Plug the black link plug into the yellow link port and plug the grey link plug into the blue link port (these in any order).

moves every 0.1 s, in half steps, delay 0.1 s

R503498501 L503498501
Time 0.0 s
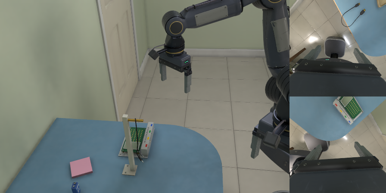C534 R518642472500600500436500577110e594568482 L568637365500600500436500577110e647572362

R502500499501498502500
R500504496499494503460
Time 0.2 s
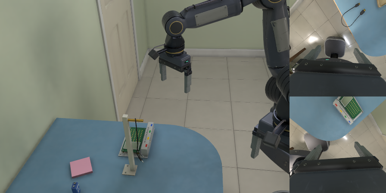C534 R518642472500600500436500577110e594568482 L568637365500600500436500577110e647572362

R495510489497488507460
R490518485497484511460
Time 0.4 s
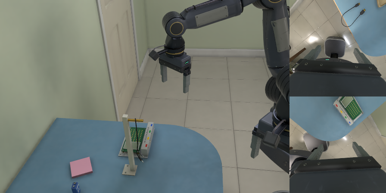C534 R517643472499600500434500575090e594568482 L568637365500600500436500577110e647572362

R486524478498476515460
R484528475497472518460
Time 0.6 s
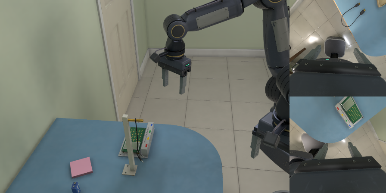C534 R516646470494600498429497571061e595568482 L568637365500600500436500577110e647572362

R482530471496468519463
R481532470497468521500
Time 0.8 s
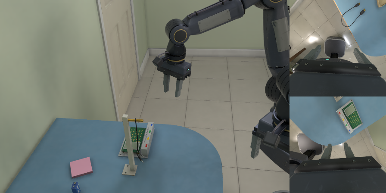C534 R514649467488599496422493562033e595568482 L568637365500600500436500577110e647572362

R480530472498468520500
R480530472499468522500
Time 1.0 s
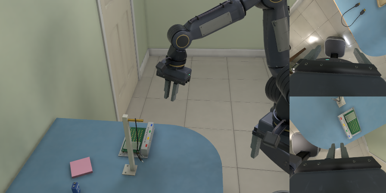C534 R511652464482598494416488553017e595568482 L568637365500600500436500577110e647572362

R481528474501470523500
R483528473503470524500
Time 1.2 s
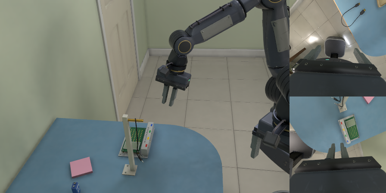C534 R509656461475596491412481543017e594568482 L568637365500600500436500577110e647572362

R483528473504470526500
R481528474504470526500
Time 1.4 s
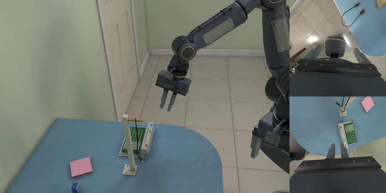C534 R507659459468594489410473533017e594569482 L568637365500600500436500577110e647572362

R481526474504472526500
R482524476503474527500
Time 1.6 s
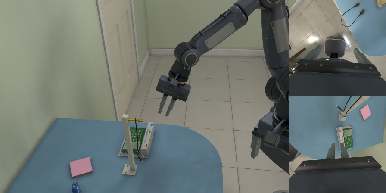C534 R505662456461591487409464523017e593569482 L568637365500600500436500577110e647572362

R482522476504476528500
R483522477505476530500
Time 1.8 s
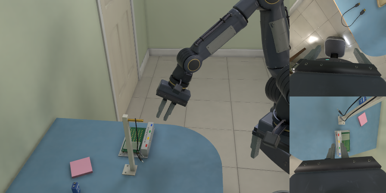C534 R502665453454587484412455514017e592569482 L568637365500600500436500577110e647572362

R484520475505476530500
R483522477503476531500
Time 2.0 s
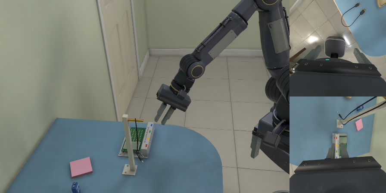C534 R500667451446582481416446505017e590569481 L568637365500600500436500577110e647572362

R483522477504478533500
R485520476504478533500
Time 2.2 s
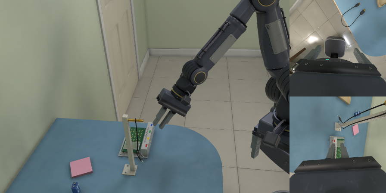C534 R498670448439576477422437498017e588570481 L568637365500600500436500577110e647572362

R486516474501478532500
R486518478500478531500
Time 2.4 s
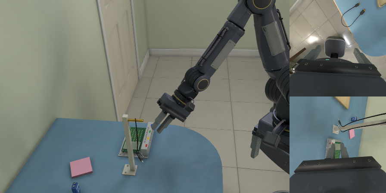C534 R497672446433569473431429491017e584571479 L568637365500600500436500577110e647572362

R486516478499478532500
R488516477500480533500
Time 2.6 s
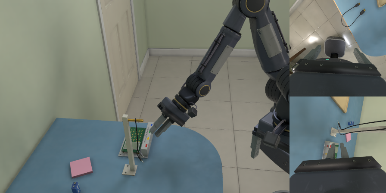C534 R495674443428561468440421485017e579573479 L568637365500600500436500577110e647572362

R488516477500480533500e442530482
R488516477500480533500e437536483
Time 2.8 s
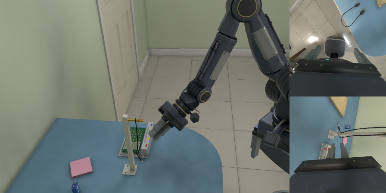C534 R493676441423552462451415482017e574576478 L568637365500600500436500577110e647572362

R491512478499480529500
R494510483500484526500
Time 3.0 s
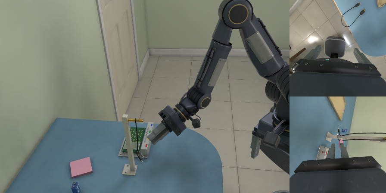C534 R492678438421543456462410478017e568579476 L568637365500600500436500577110e647572362

R496508486499486522500
R496504490500492514500
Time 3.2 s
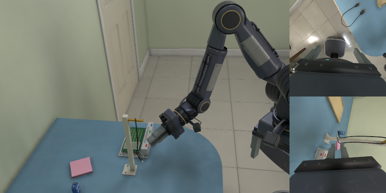C534 R491679437420536452472407477017e562583476 L568637365500600500436500577110e647572362

R498500497500496507500
hold
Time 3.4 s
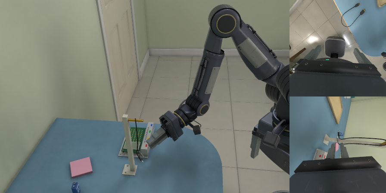C534 R490680436420533450476406476017e559585475 L568637365500600500436500577110e647572362

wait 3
R503498498
R504496500
R504496500
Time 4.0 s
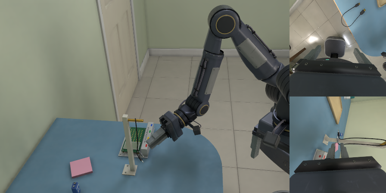C534 R490680436420533449477406476017e559586475 L568637365500600500436500577110e647572362

hold
hold
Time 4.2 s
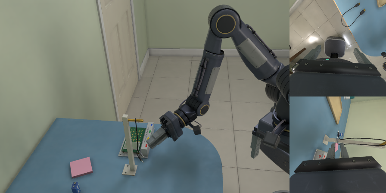C534 R491680436420533449477406476017e559586475 L568637365500600500436500577110e647572362

R498500497
R492502491
R483506485
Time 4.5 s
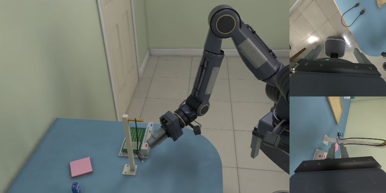C534 R490680436420533449477406476017e559586475 L568637365500600500436500577110e647572362

R475510483
R469512481
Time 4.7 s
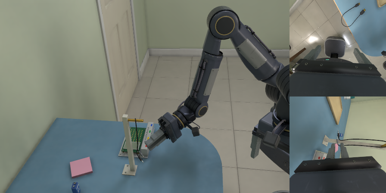C534 R488680434420533449477406476017e557587474 L568637365500600500436500577110e647572362

R471510480
R480506484
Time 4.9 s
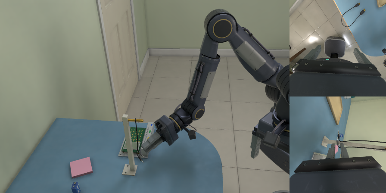C534 R485682432420533449477406476017e555589473 L568637365500600500436500577110e647572362

R489502490
R495500496
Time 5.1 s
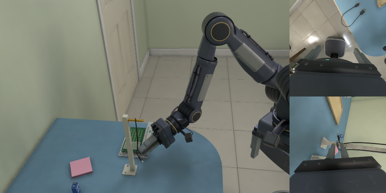C534 R482683430420533449477406476017e554590472 L568637365500600500436500577110e647572362

hold
hold
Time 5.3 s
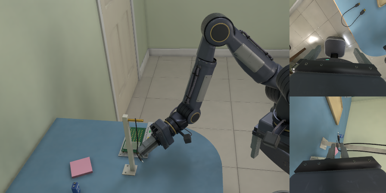C534 R481683430420533449477406476017e553591471 L568637365500600500436500577110e647572362

R503498501500500500483
hold
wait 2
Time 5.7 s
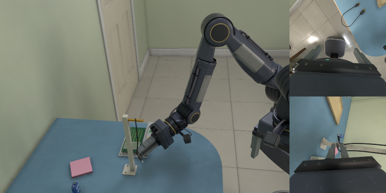C534 R481683430420533449477406476017e553591471 L568637365500600500436500577110e647572362

hold
hold
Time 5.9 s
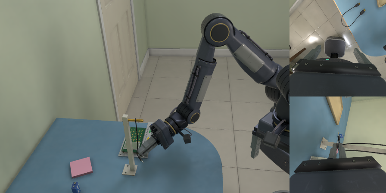C534 R481684430420533449477406476006e553591471 L568637365500600500436500577110e647572362

hold
hold
R509492499499500498500
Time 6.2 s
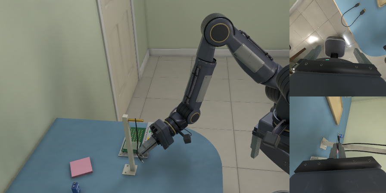C534 R481684430420533449477406476006e553591471 L568637365500600500436500577110e647572362

R514484500498502497500
R525472503496504493500
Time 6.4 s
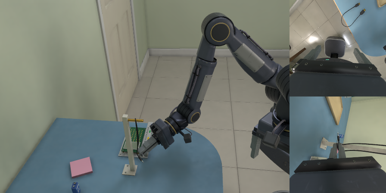C534 R482683430420533449476406476006e553590471 L568637365500600500436500577110e647572362

R535462504495506489500
R542446502495510484500
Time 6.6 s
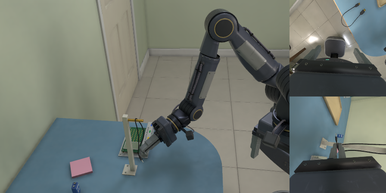C534 R485680431420535450473406478006e556588472 L568637365500600500436500577110e647572362

R542434502494512483500
R538422500492514479500
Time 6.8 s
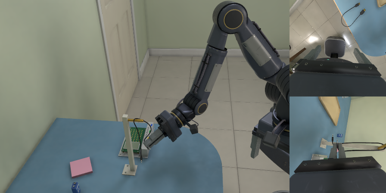C534 R489674431421539453466408481006e563582473 L568637365500600500436500577110e647572362

R532414499488516477500
R526404496486516474500
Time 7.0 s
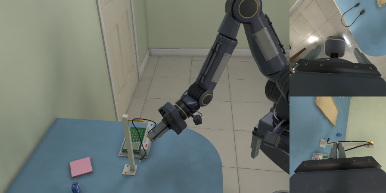C534 R493666431421543455458410487006e573576476 L568637365500600500436500577110e647572362

R523396495485518472500
R519396497486520471500
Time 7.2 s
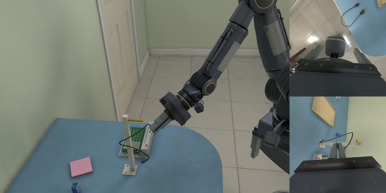C534 R495655431423548458449414495006e585571479 L568637365500600500436500577110e647572362

R521404496485520472500
R522412498483520473500
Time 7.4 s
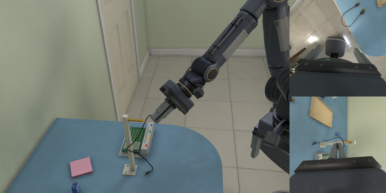C534 R497645430426554461440420503006e595568482 L568637365500600500436500577110e646572362

R523424502484522475500
R522432505482522476500
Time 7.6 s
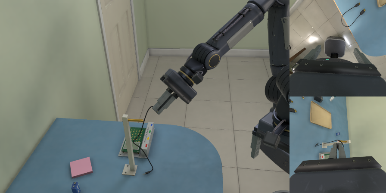C534 R499636430428559463433427513006e602568485 L568637365500600500436500577110e646572362

R523440507482524476500
R524448508482524476500
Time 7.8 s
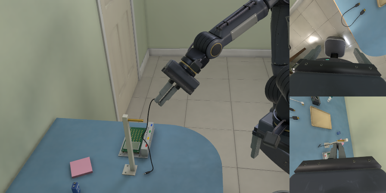C534 R501629431430562464429434523006e607568486 L568637365500600500436500577110e646572362

R526456512482526476500
R527468513483528477500
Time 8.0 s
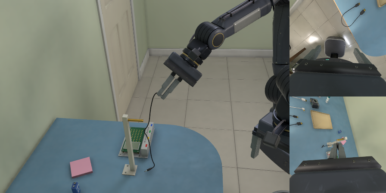C534 R504624432433566467426442534006e610568487 L568637365500600500436500577110e646572362

R527482516486530481500
R528494518487532482500
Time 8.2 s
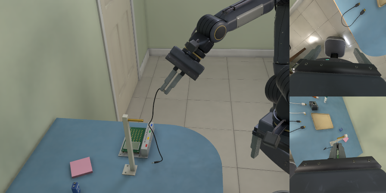C534 R506621433435570469426451545006e612568487 L568637365500600500436500577110e646572362

R529502520488532481500
R532506520488532481500
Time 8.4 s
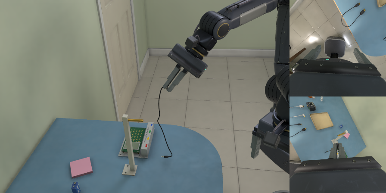C534 R509621435436572473428458556006e614568487 L568637365500600500436500577110e646572362

R530508521487532480500
R527518523490532480500
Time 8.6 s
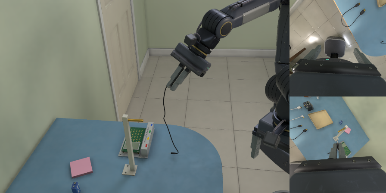C534 R512622437439576477433465565006e616567487 L568637365500600500436500577110e646572362

R521528529490532480500
R515546535492532479500
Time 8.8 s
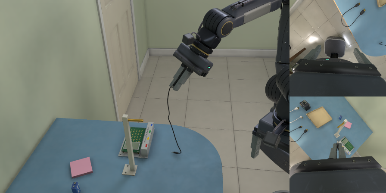C534 R514624440442579482439473574006e617567486 L568637365500600500436500577110e646572362

R507560541493532478500
R501576547495532477500
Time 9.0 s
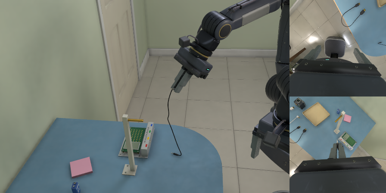C534 R515630444446583485446479582006e617567486 L568637365500600500436500577110e646572362

R497584552496532479500
R497584552496532479500
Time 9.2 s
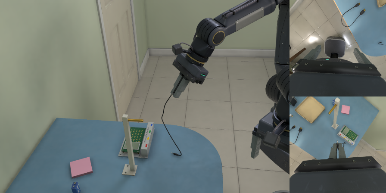C534 R515638449452587490454485588006e614567484 L568637365500600500436500577110e646572362

R497586552498532478500
R496584550498532478500
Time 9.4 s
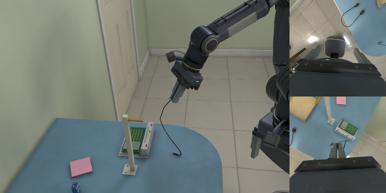C534 R514647454458591494464490593006e609567484 L568637365500600500436500577110e646572362

R497586552497532476500
R498582549496532479500
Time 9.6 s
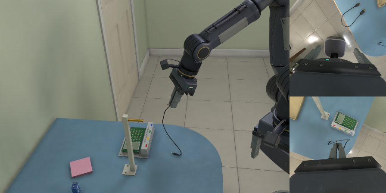C534 R513657459465594498474493596006e603567483 L568637365500600500436500577110e647572362

R498582549496532479500
R497580547496530479500
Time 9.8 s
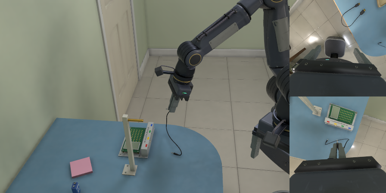C534 R513666464473596500485496599006e596568483 L568637365500600500436500577110e647572362

R495582545496530479500
R493576538497528481500
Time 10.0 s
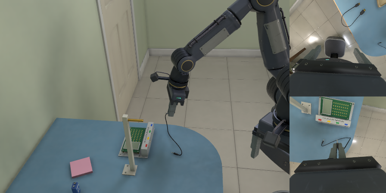C534 R512674469481598501496499600006e588571483 L568637365500600500436500577110e647572362

R488570529498524482500
R480562520498518485500
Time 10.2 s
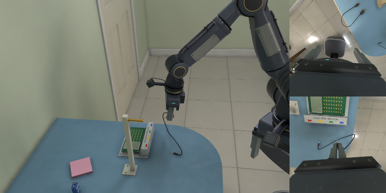C534 R511682473488599501506500600006e580574483 L568637365500600500436500577110e647572362

R477556512498514489500
R476546508499512491500
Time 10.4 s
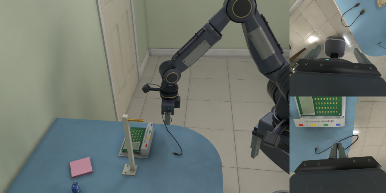C534 R508689475494600501512500599006e572578483 L568637365500600500436500577110e647572362

R479538504499510491500e455536507
R485526502e467528507
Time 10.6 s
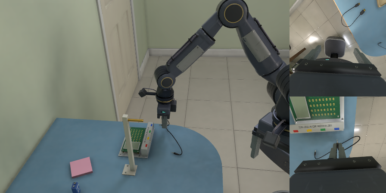C534 R506694476497600501516500599006e567582483 L568637365500600500436500577110e647572362

R492516503499504498500
R497504499500502500500
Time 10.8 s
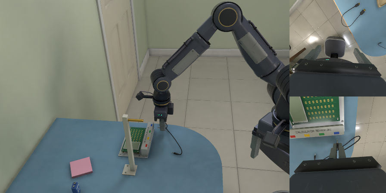C534 R504697476499600500518500598006e563585484 L568637365500600500436500577110e647572362

R500500500
hold
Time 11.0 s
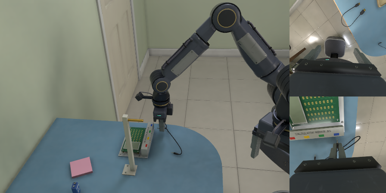C534 R504697476499600500519500598006e562586484 L568637365500600500436500577110e647572362

hold
hold
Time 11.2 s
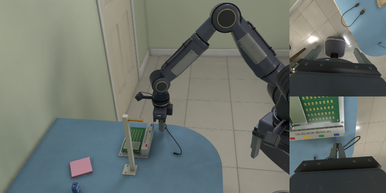C534 R504697476499600500519500598006e562586484 L568637365500600500436500577110e647572362

hold
hold
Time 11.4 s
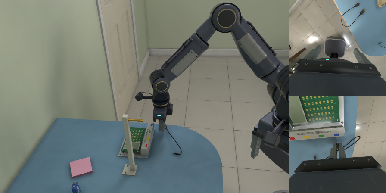C534 R504697476499600500519500598006e562586484 L568637365500600500436500577110e647572362

hold
hold
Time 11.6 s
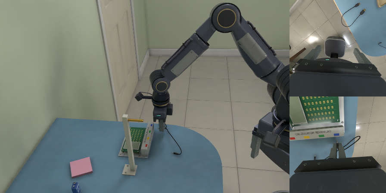C534 R504697476499600500519500598006e562586484 L568637365500600500436500577110e647572362

hold
hold
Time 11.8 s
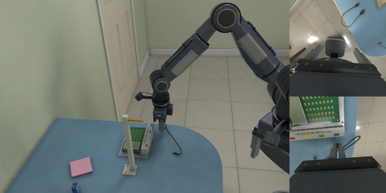C534 R504697476499600500519500598006e562586484 L568637365500600500436500577110e647572362

hold
R497500502499500498500
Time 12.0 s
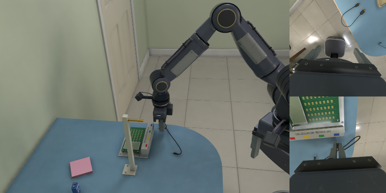C534 R504697476499600500519500598006e562586484 L568637365500600500436500577110e647572362

R490500504498500497500
R488500503
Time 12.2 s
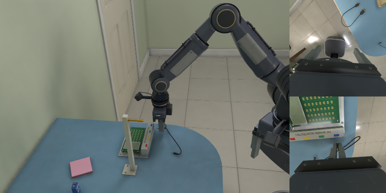C534 R503697476500600500519500598006e561586484 L568637365500600500436500577110e647572362

R489498502
R494498502
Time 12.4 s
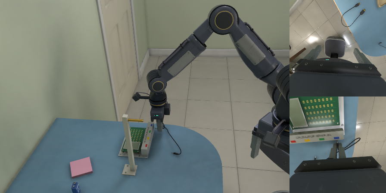C534 R501698477501600499519500598006e560588485 L568637365500600500436500577110e647572362

R496498500
R494498502
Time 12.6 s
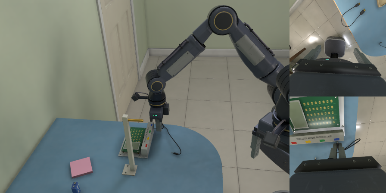C534 R501698477501600499519500598006e560588485 L568637365500600500436500577110e647572362

R494496502
R489498502
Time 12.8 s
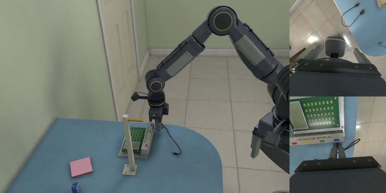C534 R500697477502600499519500598006e559588485 L568637365500600500436500577110e647572362

R488498503
R485498502501500502500
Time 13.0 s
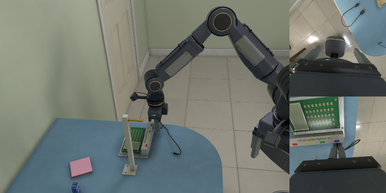C534 R499697477502600499519500598006e559589485 L568637365500600500436500577110e647572362

R485498502
R483498503 L502500499
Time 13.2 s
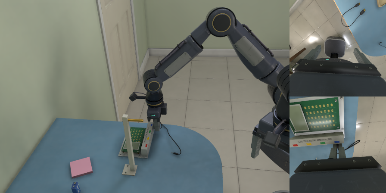C534 R499697477503600500519500598006e558590485 L569637365500600500436500577110e647572362

R485498502
R489498502
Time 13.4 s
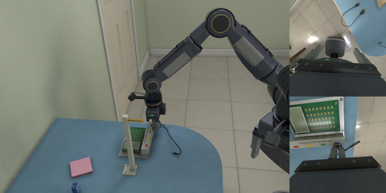C534 R498697477503600500519500598006e557590484 L568637365500600500436500577110e646572362

R492498503
R498498501
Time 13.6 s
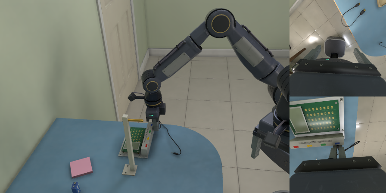C534 R498697477503600500519500598006e557590484 L569637365500600500436500577110e646572362

R506498498
hold
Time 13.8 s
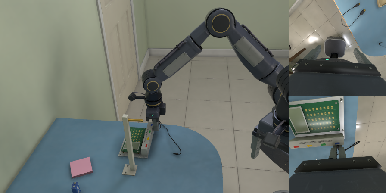C534 R498697477502600500519500598006e557590484 L568637365500600500436500577110e646572362

R508498497
hold
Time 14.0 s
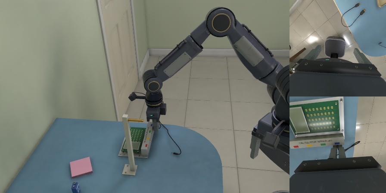C534 R498698477501600500519500598006e558589484 L568637365500600500436500577110e646572362

hold
R504498500
R504498500499500498513
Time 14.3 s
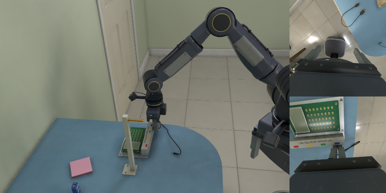C534 R498698477501600500519500598006e558589484 L568637365500600500436500577110e647572362

hold
hold
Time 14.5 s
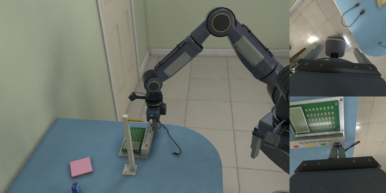C534 R498698477501600500519500598006e558589484 L568637365500600500436500577110e647572362

hold
hold
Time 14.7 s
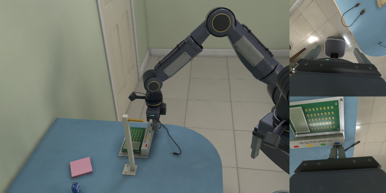C534 R498698477501600500519500598010e558589484 L568637365500600500436500577110e647572362

hold
R500496500
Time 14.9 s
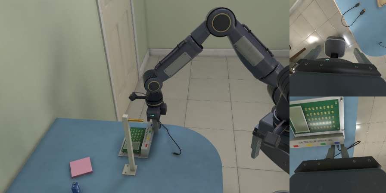C534 R498698477501600500519500598019e558589484 L568637365500600500436500577110e647572362

R502490499
R503484498
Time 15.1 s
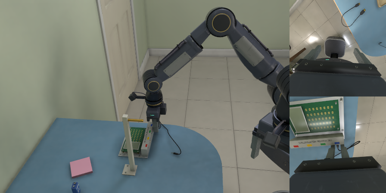C534 R498697477501600500519500598019e558589484 L568637365500600500436500577110e647572362

R507472496
R509464492500502500495
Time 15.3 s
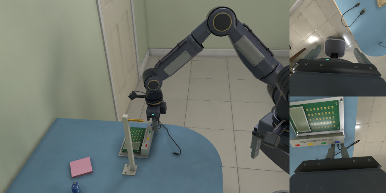C534 R498696477502600500519500598019e559589484 L568637365500600500436500577110e647572362

R517462478501508502500
R527470460501512502500
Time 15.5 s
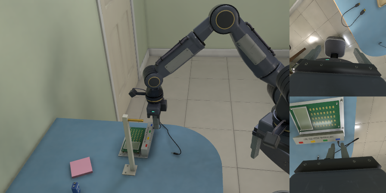C534 R499692476501600500520500598019e561587484 L568637365500600500436500577110e647572362

R535484440501516502500
R542500428500520500500
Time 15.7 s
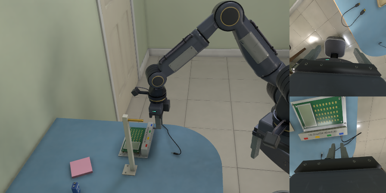C534 R502689471500600500525500597014e563584482 L568637365500600500436500577110e647572362

R548510418500524500500
R550514414500526500500
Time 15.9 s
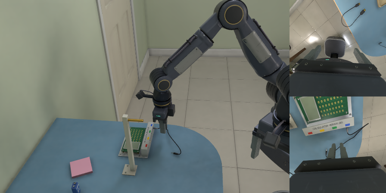C534 R506690463501600500533500595014e565582480 L568637365500600500436500577110e647572362

R545512425501522502500
R540512437498520501500
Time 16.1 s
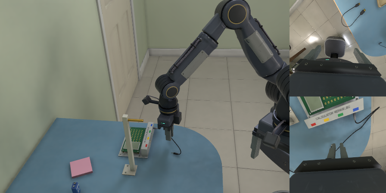C534 R511691454500600500541499591014e565581477 L568637365500600500436500577110e647572362

R529506456498514501500
R518504472500508500500
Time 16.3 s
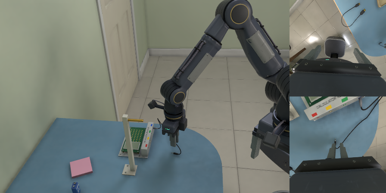C534 R515693448500600500547500588014e566580474 L568637365500600500436500577110e647572362

R508500486
R504500495
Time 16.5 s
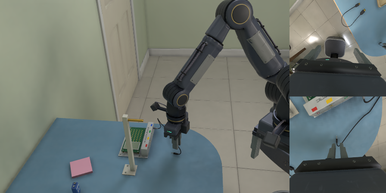C534 R516693446500600500549500587014e566580473 L568637365500600500436500577110e647572362

hold
R504498500
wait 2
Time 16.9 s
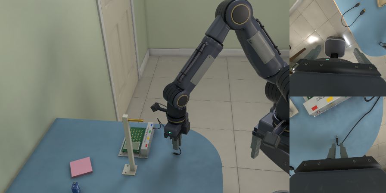C534 R516693446500600500549500587014e566580473 L568637365500600500436500577110e647572362

R502506499500502500500
R500516500
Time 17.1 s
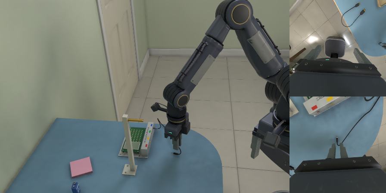C534 R516693446500600500549500587014e566580473 L568637365500600500436500577110e647572362

R500528500500504500500
R500534500500506500500e476518499
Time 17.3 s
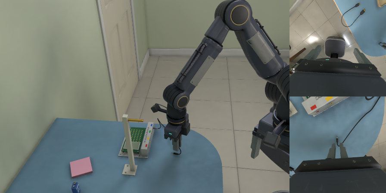C534 R516695446500600500549500587014e564581472 L568637365500600500436500577110e647572362

R501534497
R502528499
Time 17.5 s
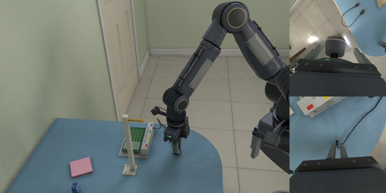C534 R516699446500600500551500586014e562582472 L568637365500600500436500577110e647572362

R502518499
R503510501500502500500
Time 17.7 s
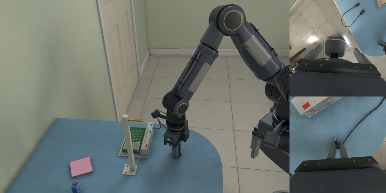C534 R516702445500600500552500586014e560584472 L568637365500600500436500577110e647572362

R504510502500502500486
hold
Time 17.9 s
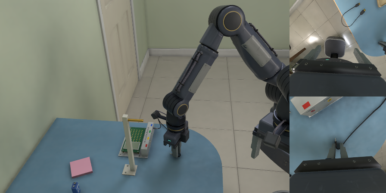C534 R515702445500600500552500585014e560584471 L569637365500600500436500577110e647572362

hold
hold
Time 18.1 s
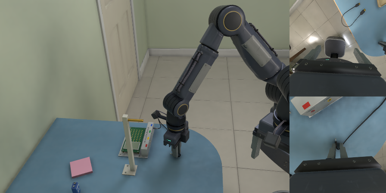C534 R515702445499600500552501585006e560584471 L569637365500600500436500577110e647572362

hold
hold
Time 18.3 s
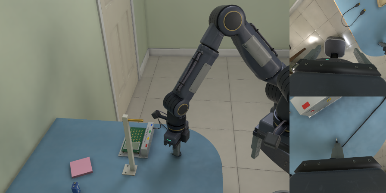C534 R516702445499600500552501585000e560584471 L569637365500600500436500577110e647572362

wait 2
R504502502
R504494502502500499516
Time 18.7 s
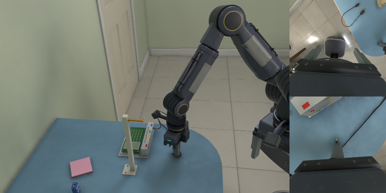C534 R516702445499600500552501585000e560584471 L569637365500600500436500577110e646572362

R500490500
R499488498
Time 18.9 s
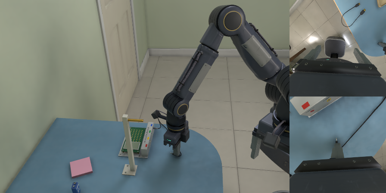C534 R516702445500600500552500585000e560584471 L568637365500600500436500577110e646572362

R501490497
hold
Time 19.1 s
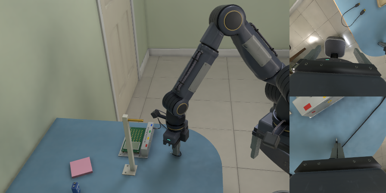C534 R515701445500600500552500585008e560584471 L568637365500600500436500577110e647572362

hold
hold
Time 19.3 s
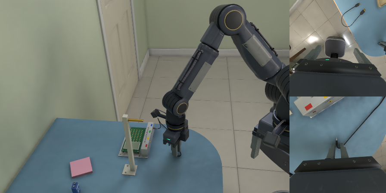C534 R515700445500600500552500585016e561583471 L568637365500600500436500577110e647572362

hold
hold
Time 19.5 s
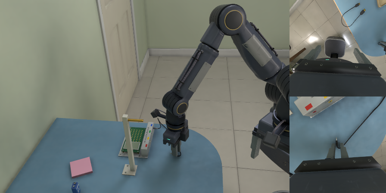C534 R515700445500600500552500585016e561583471 L568637365500600500436500577110e647572362

hold
hold
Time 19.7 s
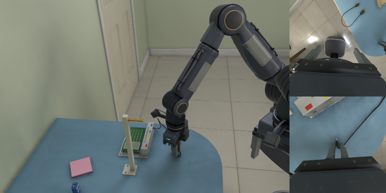C534 R515700445500600500552500585016e561583471 L568637365500600500436500577110e647572362

hold
hold
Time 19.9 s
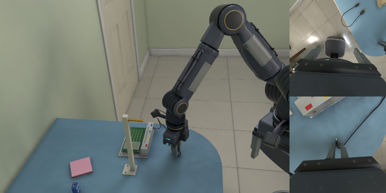C534 R515700445500600500552500585016e561583471 L568637365500600500436500577110e647572362

hold
hold
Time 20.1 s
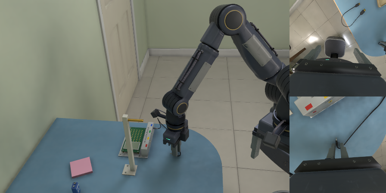C534 R515700445500600500552500585016e561583471 L568637365500600500436500577110e647572362

hold
R499502498500502500500
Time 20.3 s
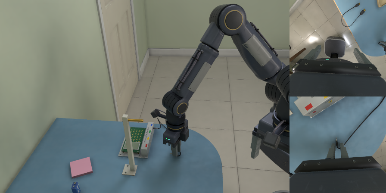C534 R515700445500600500552500585016e561583471 L568637365500600500436500577110e647572362

R495506496500506500500
R498510497
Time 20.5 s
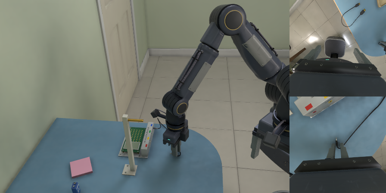C534 R515701445500600500553500585016e560584471 L568637365500600500436500577110e647572362

R501512497
R502510499
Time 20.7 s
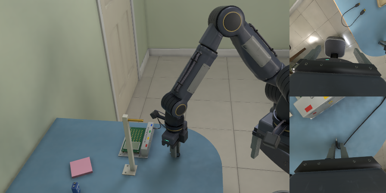C534 R514702444500600500555500584016e559584471 L568637365500600500436500577110e647572362

R503506501
R503502501
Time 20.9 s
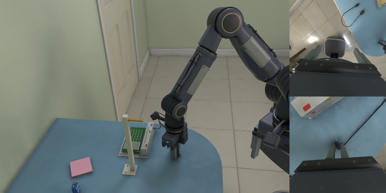C534 R514703444500600500555500584016e559585470 L568637365500600500436500577110e647572362

R503502501500500500484
hold
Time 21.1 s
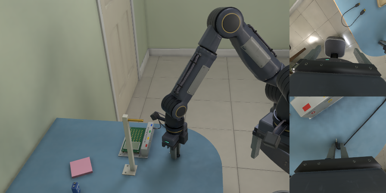C534 R514703444500600500555500584016e558585470 L568637365500600500436500577110e647572362

hold
hold
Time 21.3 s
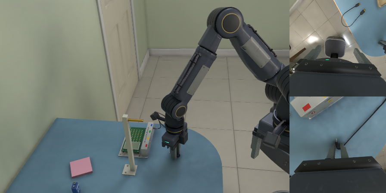C534 R514703444500600500555499584016e558585470 L568637365500600500436500577110e647572362

hold
hold
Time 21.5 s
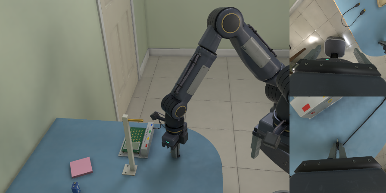C534 R514703445500600501555499584007e558585470 L568637365500600500436500577110e647572362

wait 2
R500496500498498501500
R497490502498496501500
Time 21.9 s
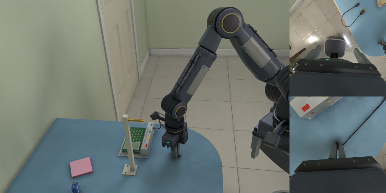C534 R515703445500600501555499584006e558585470 L568637365500600500436500577110e647572362

R493480507500490500500
R488474515499484498500
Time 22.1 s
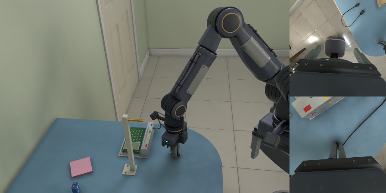C534 R514703445500600500554500584006e559585471 L568637365500600500436500577110e647572362

R482474523499478498500
R474478530499472498500
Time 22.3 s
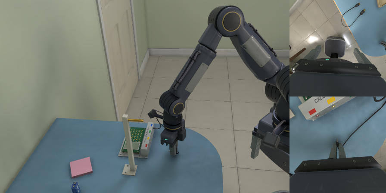C534 R513700446501600500549500587006e560584472 L568637365500600500436500577110e647572362

R471486533498468497500
R469492534498468497500
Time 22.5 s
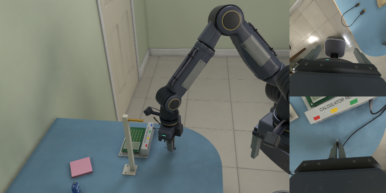C534 R510698449501600500540500592006e560585474 L568637365500600500436500577110e647572362

R471496530501474497500
R474496523500480500500
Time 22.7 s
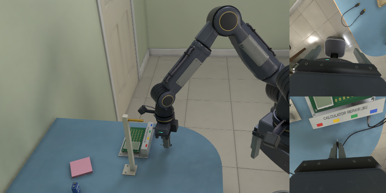C534 R506697453503600499529500596006e559586476 L568637365500600500436500577110e647572362

R481498514500488500500
R486498509500494500500
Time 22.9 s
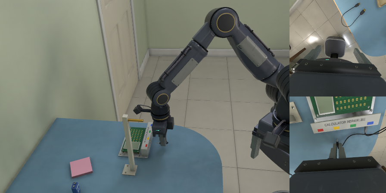C534 R503697455504600499522500598006e557588477 L568637365500600500436500577110e647572362

R492498503
R496498500
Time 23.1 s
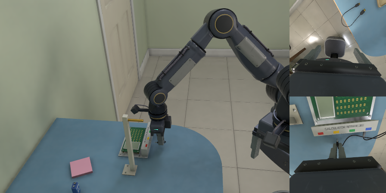C534 R502697456504600499519500598006e556589478 L568637365500600500436500577110e647572362

hold
hold
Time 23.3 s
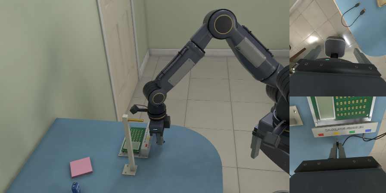C534 R501697456504600499519500598006e556589478 L568637365500600500436500577110e647572362

hold
R494496502499500498500
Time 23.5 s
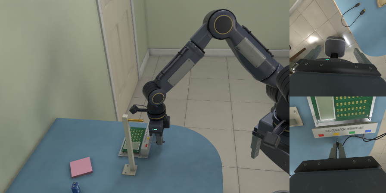C534 R501697456504600499519500598006e556589478 L568637365500600500436500577110e647572362

R489494505
R489494505
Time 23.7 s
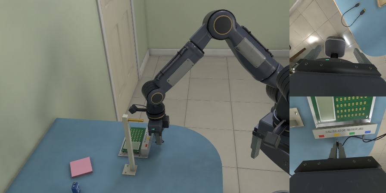C534 R499697457504600499519500598006e556589478 L568637365500600500436500577110e647572362

R492496503
R494498502
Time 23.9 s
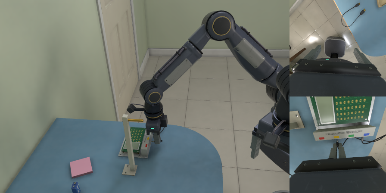C534 R498696457505600499519500598006e555590478 L568637365500600500436500577110e647572362

R494498502
R494498502
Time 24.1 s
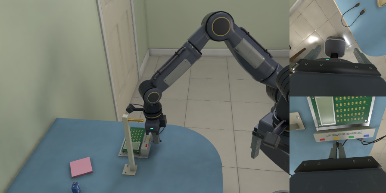C534 R497696457505600499519500598006e555590478 L568637365500600500436500577110e647572362

R494498502
R489498502
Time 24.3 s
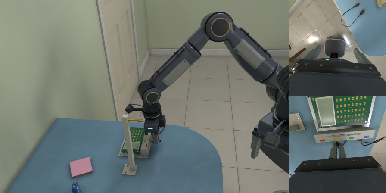C534 R497696457505600499519500598006e554591478 L568637365500600500436500577110e647572362

R488498503
R485498502
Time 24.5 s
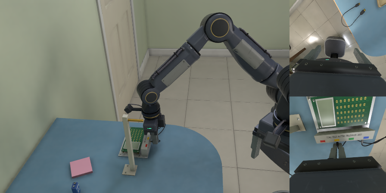C534 R496696457506600499519500598006e554592478 L569637365500600500436500577110e647572362

R483498503
R483498503
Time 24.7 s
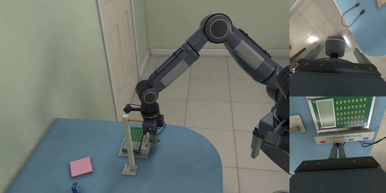C534 R496696457506600499519500598006e553592477 L569637365500600500436500577110e647572362

R488498503
R489498502
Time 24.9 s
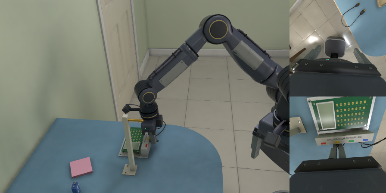C534 R495696458506600499519500598006e552593477 L569637365500600500436500577110e647572362

hold
R498498501
R504498500
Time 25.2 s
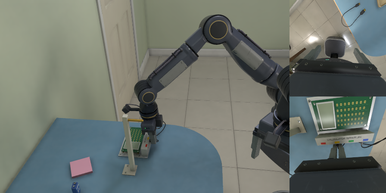C534 R495696458507600499519500598006e552593477 L569637365500600500436500577110e646572362

R506498498
hold
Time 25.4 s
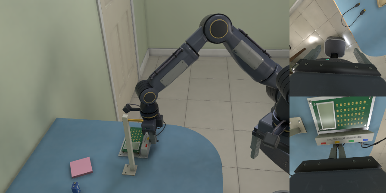C534 R495696458505600499519500598006e553592477 L568637365500600500436500577110e646572362

hold
R504496500
R502496499501500497513
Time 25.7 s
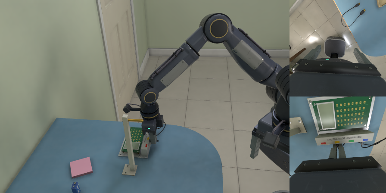C534 R495696458504600499519500598006e553592477 L568637365500600500436500577110e647572362

hold
hold
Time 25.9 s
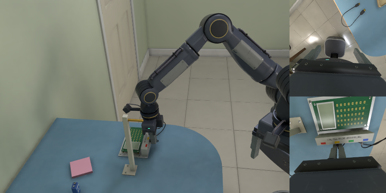C534 R495696458505600499519500598006e553592477 L568637365500600500436500577110e647572362

hold
hold
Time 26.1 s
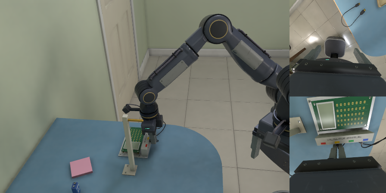C534 R495696458506600499519500598006e553592477 L568637365500600500436500577110e647572362

hold
hold
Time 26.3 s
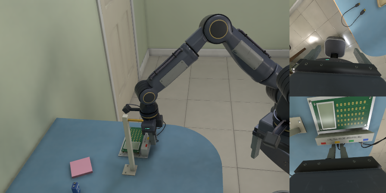C534 R495696457506600499519500598019e553592477 L568637365500600500436500577110e647572362

R503492501
R503484501
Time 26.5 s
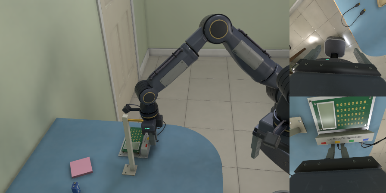C534 R495696457506600499519500598019e553592477 L568637365500600500436500577110e647572362

R506470501
R509458499498500501540
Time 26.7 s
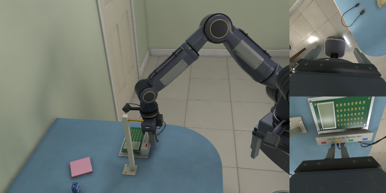C534 R495695458506600499519500598019e553592477 L568637365500600500436500577110e647572362

R517444501500500500540
R524432501500500500540
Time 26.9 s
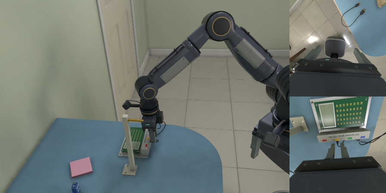C534 R495691458505600499519500598019e555590478 L568637365500600500436500577110e647572362

R533424503500500500534
R541424505
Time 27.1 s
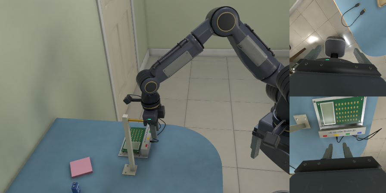C534 R497684458505600499519500598040e559586478 L568637365500600500436500577110e647572362

R541430505
R538442504
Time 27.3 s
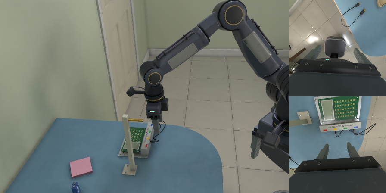C534 R501676458505600499519500598060e565581479 L568637365500600500436500577110e647572362

R527460502
R517474501
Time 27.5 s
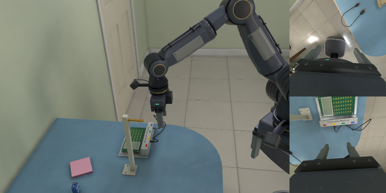C534 R505670459505600499519500598060e570578479 L568637365500600500436500577110e647572362

R510488501
hold
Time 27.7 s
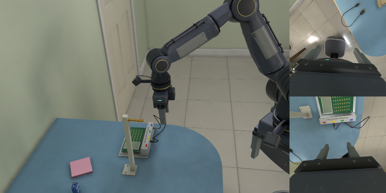C534 R507668459505600499519500598060e573577480 L568637365500600500436500577110e647572362

R503498501
hold
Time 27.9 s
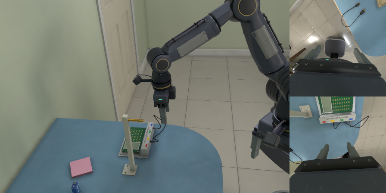C534 R507667459505600499519500598060e573577480 L568637365500600500436500577110e647572362

hold
hold
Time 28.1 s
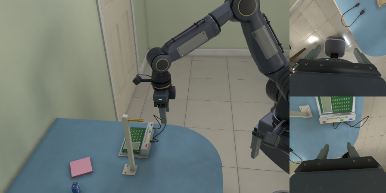C534 R507667459506600499519500598060e573577480 L568637365500600500436500577110e647572362

hold
hold
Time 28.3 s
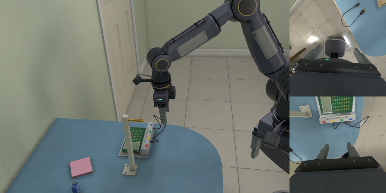C534 R507667459506600499519500598060e573577480 L568637365500600500436500577110e647572362

hold
hold
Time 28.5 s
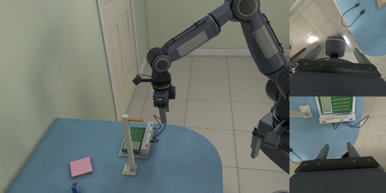C534 R507667459506600499519500598060e573577480 L568637365500600500436500577110e647572362

done
